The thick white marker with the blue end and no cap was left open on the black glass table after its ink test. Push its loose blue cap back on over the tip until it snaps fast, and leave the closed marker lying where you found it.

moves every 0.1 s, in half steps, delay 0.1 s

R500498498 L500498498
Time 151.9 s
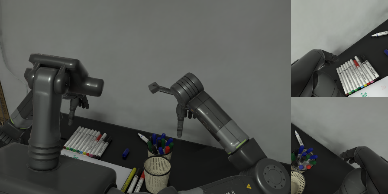C531 R540647450500600500531500595096t515488623i521606624m504606625r487607622l472604602e580635375 L443663484500600500469500405096t515512623i521394624m504394625r487393622l472396602e382670447

hold
Ri501500500r500489501l500498501
Ri502500500m501500500r500458494l502476507
Ri502500500m502500500r502437467l506446496
Rm502500500r503450448l507439468
Rr502478457l505462455
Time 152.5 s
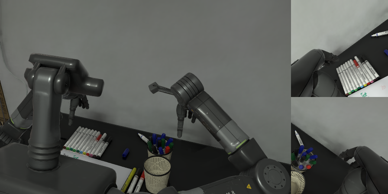C531 R540647450500600500531500595096t515488623i523605624m505606625r488561613l474576609e580635375 L443663484500600500469500405096t515512623i521394624m504394625r487393622l472396602e382670447

Rl501489465
Rl500501487
Ri500498501r500501495l500502494 Lm500501500r500501500
R494496511500504500500t500506501i500491501m500494500 L506502501500510500500t500494501i500506501m500506500r500506500l500504502e488494500
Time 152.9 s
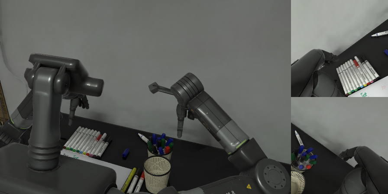C531 R540647450500600500531500595096t515488623i523606624m506606625r490540570l478538563e580635375 L443663484500600500469500405096t515512623i521394624m504394625r487393622l472396602e382670447

R488496533500508500500t500511501i500486501m500488500 L519510502500526500500t500489501i500511501m500512500r500512500l500509504e472484502
R482498551500512500500t500512501i501488500m500488500 L527518505500534500500t500488501i500512501m500512500r500512500e465478501
R479500559500514500500t500513500i501490500m500488500 L534522505500538498500t500487500i500512500m500512500r500512500e480490500
R479500566502514500500t500512500i500489500m500488500 L538524505500540498500t500488500i500511500m500512500r500512500l501505503
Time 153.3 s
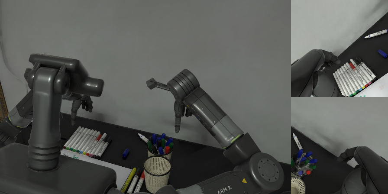C531 R538647457500600500536501593081t515498624i523592626m506596625r490541566l478539560e577635382 L446665485499600500455499411082t515502624i521405626m504405625r488404622l472403606e378667448

R478500572502514500500t500513500i500489500m500488500 L542528504500540500500t500488500i500511500m500512500r500512500l501510503
R475500577502512498500t500513500i500489500m500488500 L544528505502538500500t500488500i500511500m500512500r500512500l500515503
R474506583500514498500t500511500i500489500m500488500 L548532507502538498500t500489500i500511500m500512500r500512500l500515501
R473512587502514500500t500510500i500494500m500490500 L550536506500538498500t500490500i500510500m500507500r500506500l500512500
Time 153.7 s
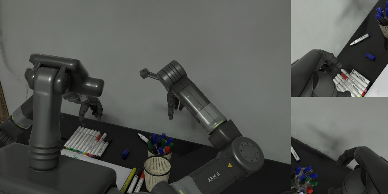C531 R533648472500600500545500589051t515513624i524578626m506581625r490540566l478539560e568633395 L455671486499600500431499427053t515487624i521420626m504420625r488419622l473415609e379668448

R473520587502514500500t500502500i500495500m500495500 L550536506500538498500t500498500i500506500m500505500r500505500l500504500
R475534580502512500500t500503500i500498500m500497500 L550538506502538498500t500498500i500503500m500503500r500503500l500504500
R477548576502514500500i500497500 L550540506502540500500i500502500m500501500l500502500
R480564563502514500500t500508499i499495499m500495499r500500498l501500498 L548540505502540500500t500490498i500506499m500503499
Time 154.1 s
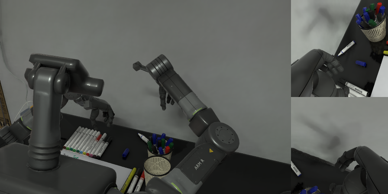C531 R528653490500600499554501584035t515521624i524571626m506571625r490540566l478539560e555632407 L466680488500600500414500450036t515480625i521429626m504428625r488428622l472425609e385671448

R484578550502514500500t500501500i500499500m500499500r500499500l501500500 L548540505500538498500t500499500i500501500m500501500
R489586537502514500500i500502500m500501500r500500501 L544542505500538498500t500500501i500498500
R491588528502512500500r500500501 L544544505502538500500t500503500i500497500
R493586518502512500500t500499500 L540542504502538500500t500501500
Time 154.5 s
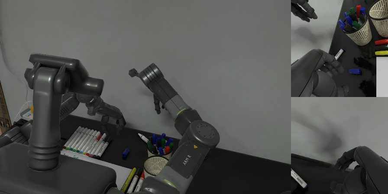C531 R524668502500600499562501578030t515524624i523569625m506569625r490540566l479539559e545637414 L476689490500600499403500477031t515476624i521431625m504430625r488429622l472427609e393672448

R496580509502514500500 L535540503502538500500
R497574505502514500500e479526506 L529538504500538500500
R500568502502514500500 L525536503500538500500
R500564500500514500500 L523536502502538500500
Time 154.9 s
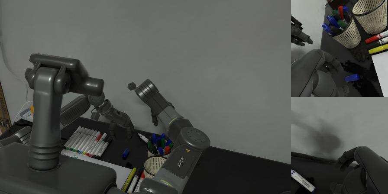C531 R523686505500600500570500572032t515523624i524570625m506571625r490540566l479539560e540643415 L484698491500600500400500505033t515477624i521430625m504430625r488429622l472427609e402671449

R500558498500512500500 L518532500502538500500
R500538498500510500500 L512520500500530498500
R500516498 L506508499
L500498498502502500500
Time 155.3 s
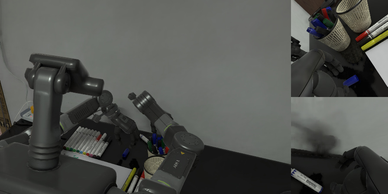C531 R524698506500600500576500565032t515523624i524570625m506571625r490540566l479539560e537648416 L488706491500600499405500530033t515477624i521430625m504430625r488429622l472427609e411668449

hold
hold
hold
hold
R500496498
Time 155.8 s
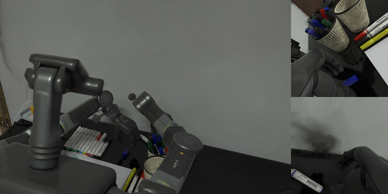C531 R523699506500600500576500565032t515523624i524570625m506571625r490540566l479539560e536648416 L488706491500600500405500531033t515477624i521430625m504430625r488429622l472427609e411668449

R499494496 L500496498
hold
hold
hold
L498516498
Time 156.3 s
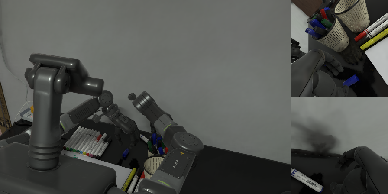C531 R523698506500600500576500565032t515523624i524570625m506571625r490540566l479539560e537648416 L488706492500600500405500531033t515477624i521430625m504430625r488429622l472427609e411668449

L498536498
L498546498
L500538498t500497500i500502500m500503500r500503500l500503500
L498524498t500495500i500504500m500505500r500505500l500505500
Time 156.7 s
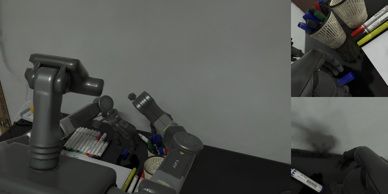C531 R523698506500600500576500565032t515523624i524570625m506571625r490540566l479539560e537648416 L488713492500600500405500531033t515477624i521430625m504430625r488429622l472427609e411670448

L500510498i500504500m500505500r500505500l500505500
Lt500496500i500504500m500505500r500505500l500505500
Lt500496500i500504500m500505500r500505500l500505500
Lt500496500i500504500m500505500r500505500l500506500
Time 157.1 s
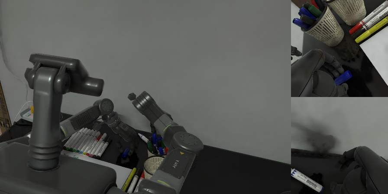C531 R523698506500600500576500565032t515523624i524570625m506571625r490540566l479539560e537648416 L488716492500600500405500531021t515472624i521435625m504436625r488435622l472433609e412672447

Lt500496500i500504500m500505500r500505500l500506500
Lt500496500i500504500m500505500r500505500l500506500
Lt500501500i500505500m500506500r500505500l500506500
Lt500497499i500501499m500501499r500505500l500503500
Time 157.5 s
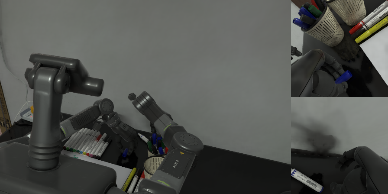C531 R523698506500600500576500565032t515523624i524570625m506571625r490540566l479539560e537648416 L488716492500600500405500531014t515469625i521439626m504441626r488442622l472441609e412672447

L498496498500498500500t500490497i500503498m500501498r500503500
L494482501501488496500t501482494i500505498m500502498
L487464507504478489500t501482494i500508498m500505498
L471452520505474487500t501485495
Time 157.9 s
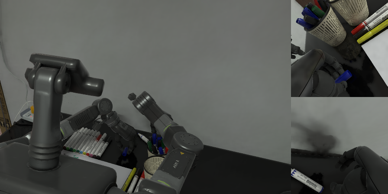C531 R523699506500600500576500565032t515523624i524570625m506571625r490540566l479539560e537648416 L487713492502600501403502526012t515466623i521439625m504440626r488445622l472443609e410672447

L458452535505474485500i499510497m501507497
L444458548505472485500
R496500499 L438468555504472487500
R476512505500502500500 L434476558504472487500
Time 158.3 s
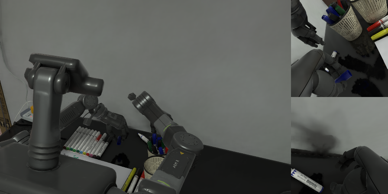C531 R523698506500600500576500565032t515523624i524570625m506571625r490540566l479539560e537648416 L478704501512599506401512506011t515466624i521439625m504441626r488445622l472443609e399675447

R454526513500504500500e447500519 L434484558505472487500
R440534518500504500500e429500523 L436488556505472487500e458500494
R444528517502504500500e424500519 L443490550505474487500
R467516507502504500500e449500512 L465492529504484491500
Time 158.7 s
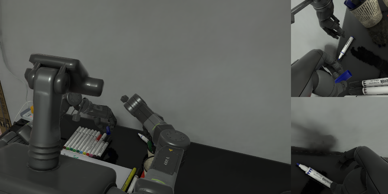C531 R514704509500600499578501563032t515523624i524570625m506571625r490540566l479539560e528648419 L465702514520597512403522487011t515466624i521439625m505441626r488445622l472443609e389675446

R490504500
hold
L502496498500500502500
hold
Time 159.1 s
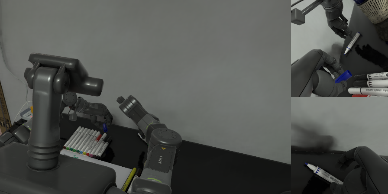C531 R511706510500600500578500562032t515523624i524570625m506571625r490540566l479539560e522648420 L462701516522596515405524482011t515466624i521439625m505441626r488445622l472443609e386676445

R499500496 L500496498500498500500
R501518496 L500498500501492496500
R504536497e484508501 L496496503503486493500
R502542498 L495496505504482491500
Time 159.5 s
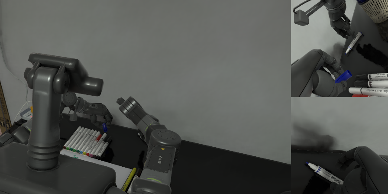C531 R511709510500600500578500562032t515523624i524570625m506571625r490540566l479539560e522649420 L462701517523596516406526479011t515466624i521439625m505441626r488445622l472443609e385676444

R502532498t500503500i500497500m500497500 L495494507504482491500
R499524496t500505500i500495500m500495500 L495496505502482491500
R502510498i500495500m500495500 L495494507504482491500
R501502496t500504500i500495500m500495500 L498492509504480491500
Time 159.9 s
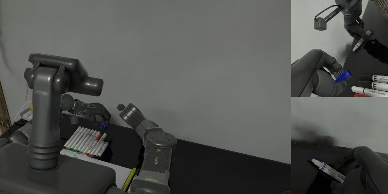C531 R511716510500600500578500562025t515527624i524567625m506567625r490540566l479539560e519651420 L461701519527594521411533467011t515466624i521439625m505441626r488445622l472443609e382679441

Rt500504500i500495500m500495500 L498492511504480491500t502486496m500507497
Rt500504500i500495500m500495500 L504492507504482491500
Rt500504500i500494500m500495500 L509494504502482491500
Rt500505500i500494500m500495500 L514494499502482491500
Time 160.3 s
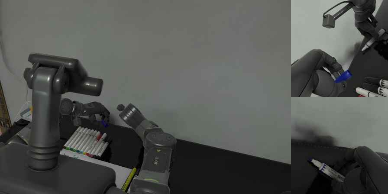C531 R511716510500600500578500562016t515530624i524561626m506561625r490540566l479539560e519651420 L461700521530591528419539456011t516466624i521439625m504441625r488445622l472443609e381682439

Rt500501500i500496500m500495500 L515494495504482491500
Rt500507498i499497499m500498499r500500499l500500499 L516496491504482491500
R502500498t501514496i499495498m500496497r500500497l500500497 L516496491504480491500
R499488496500494500500t502520494i498493497m500494496 L514498489504480491500
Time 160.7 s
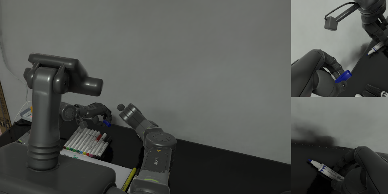C531 R511716510500600500578500562013t515530625i524558626m506559626r490540566l479539559e519651420 L464699520531589534428545447011t516466624i521439625m504441625r488445622l472443609e382687435

R497472495500486500500t502518494i499492497m500493496r500500497l501500497 L514496489504482491500
R490454492500482500500t502518494i498490496m499491496r500500497 L514496489504482491500
R477446486500482500500l501501498 L512496489504482491500
R464448483500482500500r500500497l500500498 L510498490502482491500
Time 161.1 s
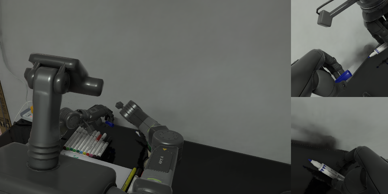C531 R509709509500600500572500569012t515532624i524559626m506559625r490540562l479540556e524649420 L466699519532586540440552439011t516466624i521439625m504441625r488445622l472443609e386693430

R455454480500482500500 L511498492502480491500
R451464477500482500500r500501497l500500498 L511498492504480491500
R451470477500484500500 L509500492505482493500
R453478479498482502500
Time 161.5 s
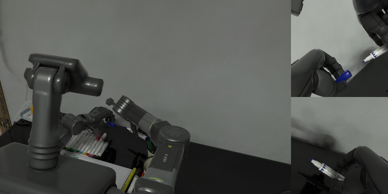C531 R500701505501600500562499578012t515532624i523559626m506559625r490540559l479540553e529645419 L468699518532582547452557433011t516466624i521439625m504441625r488445622l472443609e393699424

R462484481498484502500r500501498l500501498 L502498498500496498500
R477490488500490500500 L500498498
L502498498500500500500
Rm500492497r499501499l500501499
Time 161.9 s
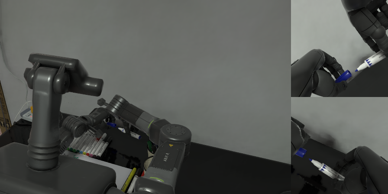C531 R493699503500600500555500584012t515532624i523559626m506559625r490541556l478541551e529643419 L469699518532582548456557431011t516466624i521439625m504441625r488445622l472443609e396701421

hold
hold
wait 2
L502496498t500486495
hold
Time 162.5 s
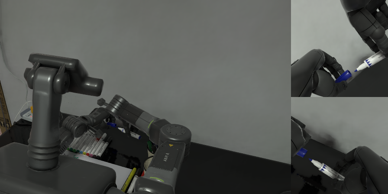C531 R493698503500600500555500584012t515532624i523559626m506559625r490542556l478542551e529643420 L469699518532582548455557431011t516466624i521439625m504441625r488445622l472443609e396701421

hold
R499494504497498496500t501520493i499489496m500490495r500501500 L505498493500500502500t501484495i500511496
R496490509494494493500 L508500490m500507497
R490490510 L510500488
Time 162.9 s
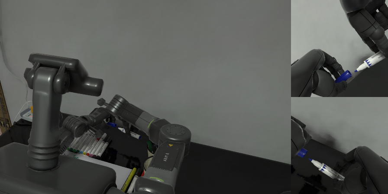C531 R493698503501600499554500584012t515532624i524558626m506559625r490542556l478542551e528643420 L469699517531582548455557431011t515466624i521440625m504441625r488445622l472443609e397701421

R485496507 L512498489e498498502
R485498507 L516496489e495496507
R485498507 L514494491e497496507
R491498504502500500500 L511496492e501498504
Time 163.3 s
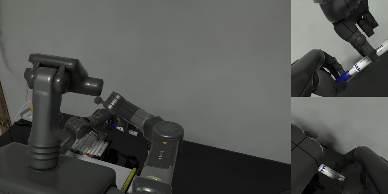C531 R490698505503600497553501585011t515532624i525558625m507559625r490543556l478542551e523642421 L472699515531582548455557431011t515467624i522440625m504441625r488445622l472443609e397701421

Rt502521493
hold
hold
hold
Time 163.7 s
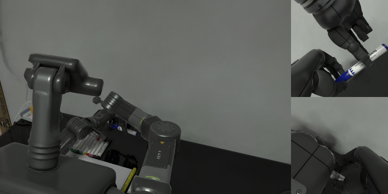C531 R489698506504600498553500585011t515532624i525558625m507559625r490543556l478542551e522642422 L473699514531582548455557431011t515467624i522440625m504441625r488445622l472443609e397701421

R496498499500502502500t503525491i497488496m498488495
R490498500500506502500t505532486i496484493m498484492
R486500501503508504500t505533485i496483493
R486500501503508504500t506534485m499483492
R486498501503508504500i497483493 Lt503483494
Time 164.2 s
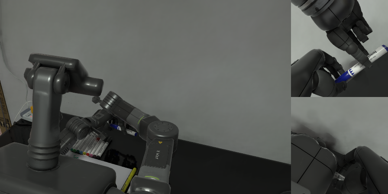C531 R488698507502600498556500583011t514532624i523558625m506558625r490543556l478542551e520642422 L472699515531582548455557431011t514467624i522440625m504441625r488445622l472443609e396701421

R484498501505508505500
R484498501505508505500
R484496501503506504500 Lt505483494
R486494501
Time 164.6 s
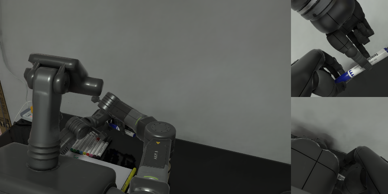C531 R486699507500600500561500579011t512532624i522557625m505559626r490543556l478542551e518643422 L472699515530582548455557431011t513467624i521441625m504440626r488445622l472443609e396701421

Lt507483494m501508496
hold
hold
R486494501502502502500t510534485m500483491
R482494502502506502500 Lt508483495
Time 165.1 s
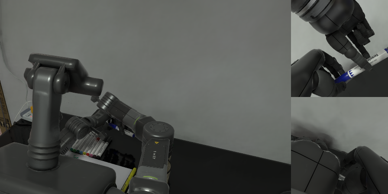C531 R486699507500600500563500578011t512532624i522557625m505559626r490543556l478542551e517643422 L471699515530582549455557431011t513467624i521441625m504440625r488445622l472443609e396701421

R480494504502506502500
R478494504
R480494504501500504500 Lt509482494i499509497
R480494504t511534484m499482490
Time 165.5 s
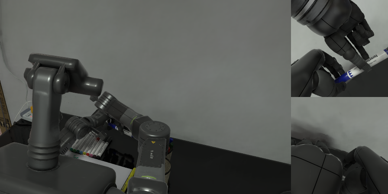C531 R485699508500600501566499575011t511532624i522557625m506559626r490543556l478542551e514643423 L471699516530582549455557431011t512467624i521441625m504440625r487445622l472443609e396700421

R482494504502498502500
Lt510482494
Rt513534484m495481489
hold
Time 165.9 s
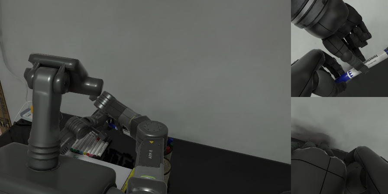C531 R483699508500600501566500575010t511533624i522557625m510559626r490543556l478542551e512643423 L472699515530582548455557431011t513467624i521441625m504441625r487445622l472443609e396701421

R493494497t511533485i498484493
R505494493500490500500t511531487i499486494m495482490
R518494488498484498500t511529488i499487495m495483491
R524494487497484496500t511528489m497484492
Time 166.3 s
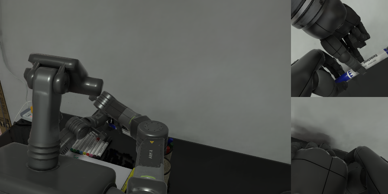C531 R484699508500600500564500577011t514532624i523557625m508558625r490543556l478542551e514643423 L472699515530582548455557431012t517467624i521441625m505441625r487445622l472443609e396701421

R520494490497488496500t508527489i497488495m500487493
R515496493t506526490m498486493 Lt503482494
R509498496500498498500m498487493
Rt502525491i498488496m498487494 Lt500483494m500504498
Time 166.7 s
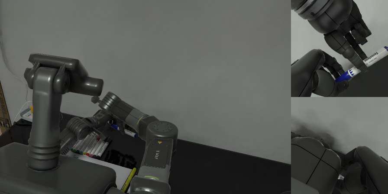C531 R487698506502600499557500582011t520532625i523558626m507558625r490543556l478542551e520642422 L473699514531582548455557432010t520466624i521440625m505443624r488445622l472443609e397701421

hold
Rt500524491i499489496m498489495 L500498498t499488496i499508497m500503499
Rt499523491i499490496m499490495 L501498496t500496499i500503499m500502500
Rt499522492i499491497m499491496 L505498495t500501500i500499500m500500499r500499500
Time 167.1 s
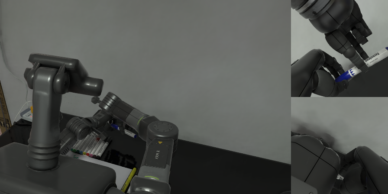C531 R487698506502600499556500583011t520531625i524557626m506557625r490543556l478542551e520642422 L473699514531582548455557432010t520466624i521440625m505442624r488445622l472443609e397701421

Ri498492497m500492496 Lt501502500m500499499r500498500l500498500
R502496498t499521493 Lt500502500i500498500m500498500r500497500l500497500
Lt500502500i500498500m500498500r500497500l500496500
R504496497t498520493 L498496498t499505500i500494500m500494500r500493500l500493500
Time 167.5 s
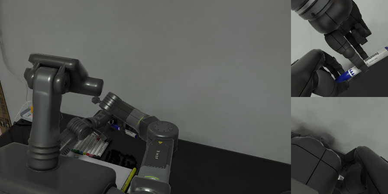C531 R488698506503600499557500582012t519531625i524558626m506558625r490543556l478542551e520642422 L474699514531582548455557432015t520468624i521438625m505440624r488443622l472442609e397701421

R519498492500506502500 L483496507t498509500i500491500m500489500r500490500l500487500
R538500488500514502500 L465494519t497507500i500493500m500489500l500488500
R554504493500516502500i499492497 L448488527t497505500m500494501r500491500
R562510504500516502500t497519493 L438482529t497502500m500499501
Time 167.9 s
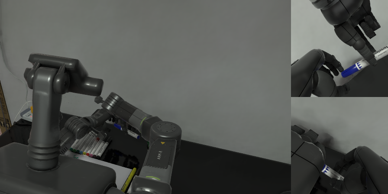C531 R492698505502600499561500579011t519531625i524558626m506558625r490543556l478542551e523642421 L470699516531582548455557431032t518476624i521429625m505430625r488434622l472429610e394700422

R564520516500516500500 L434476528
R560530523502516500500 L434474526
R549542523502516502500 L433472524
R537548519502516502500 L437470519
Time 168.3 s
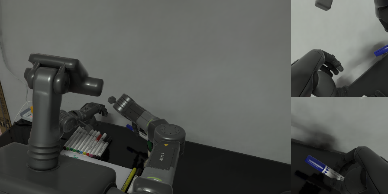C531 R505703508501600499570500572012t518531624i524558625m506558625r490543556l478542551e525644421 L456695522531582548455557431034t515478624i521429625m505429626r487428622l472427609e384696426

R523546512502516500500 L442470516
R509538504502514500500t497519494i498493498 L453474511
R504526499502510500500 L475484505
R502514498
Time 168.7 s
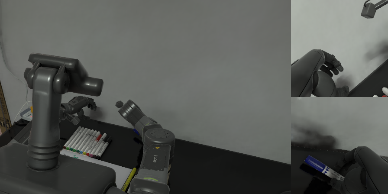C531 R510713511500600499577500563012t518531624i524558626m506558625r490543556l478542551e517649421 L444690526531582548455557431034t515478624i521429625m505429626r487428622l472427609e374691428

R504506497
hold
hold
R499496496
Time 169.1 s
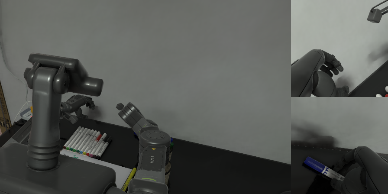C531 R510716512500600500579500562012t517531625i524558626m506558625r490543556l478542551e515650421 L443689527531582548455557431034t515478624i521429625m505429626r487428622l472427609e373690428

Rt497515496i499495498m500493498
Rt499505499i500498499m500498499
Rt500499500i500501500m500501500
Ri500501500
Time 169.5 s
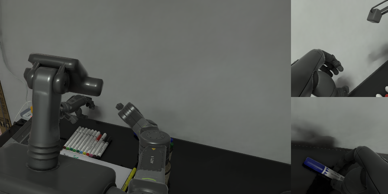C531 R510715512500600500579500562013t516530625i524558626m506559626r490543556l478542551e515650421 L443689527531582548455557431034t515478624i521429625m505429626r487428622l472427609e373690428

Rt500498500i500502500m500502500
Rt500498500i500503500m500502500
Rt500495500i500507500m500506500r500499501l500499501
Rt499494500i500510500m500508500r500499502
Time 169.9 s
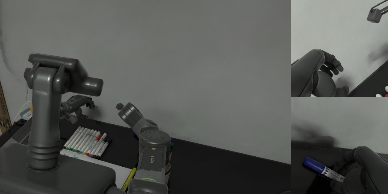C531 R510715512500600500579500562019t517528625i524561626m506562625r490543556l478542551e515650421 L443689527531582548455557431034t515478624i521429625m505429626r487428622l472427609e373690428

Rt499497500i500507500r500498506l501498505
Rr500499504l501499504
Rl501499506
Rr500498503
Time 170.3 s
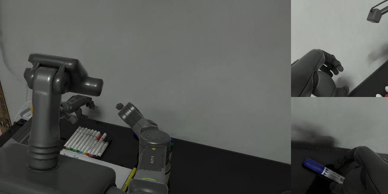C531 R510715512500600500579500562031t516523625i524569626m506569625r490541561l478540555e515650421 L443689527531582548455557431034t515478624i521429625m505429626r487428622l472427609e373690428

R501492496r500498503l500499504
R501470496500496500500r500499503l500500502
R499444494500492500500
R494422491500490500500r500501501
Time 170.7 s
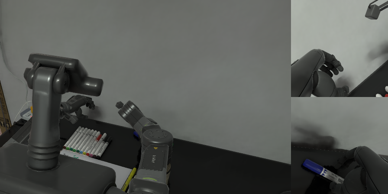C531 R510712512501600500577500563030t516524625i524569626m506569626r490539564l478539560e517649421 L443689527531582548455557431034t515478624i521429625m505429626r487428622l472427609e373690428

R488410490500490502500r500501501e531466500
R481412487500490502500r500501501e522468500
R478424484498492500500e515468501
R485452489r500500501
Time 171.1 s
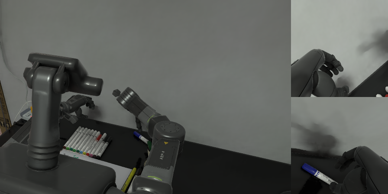C531 R507694510500600501573500569030t516524625i524569626m506569626r490540565l478539560e525642421 L443689527531582548455557431034t515478624i521429625m505429626r487428622l472427609e373690428

R495482495500498500500
R500496498
hold
hold
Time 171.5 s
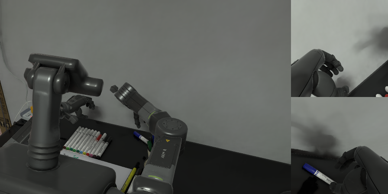C531 R505690509500600500572500570030t516524625i524569626m506569626r490540566l478539560e526639421 L443689527531582548455557431034t515478624i521429625m505429626r487428622l472427609e373690428

hold
hold
hold
hold
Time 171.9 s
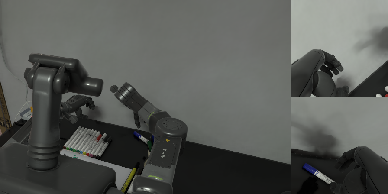C531 R505690509500600500572500570030t516524625i524569626m506569626r490540566l478539560e526639421 L443689527531582548455557431034t515478624i521429625m505429626r487428622l472427609e373690428

hold
hold
hold
hold
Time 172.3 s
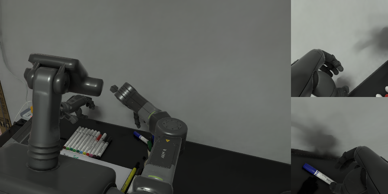C531 R505690509500600500572500570030t516524625i524569626m506569626r490540566l478539560e526639421 L443689527531582548455557431034t515478624i521429625m505429626r487428622l472427609e373690428

done
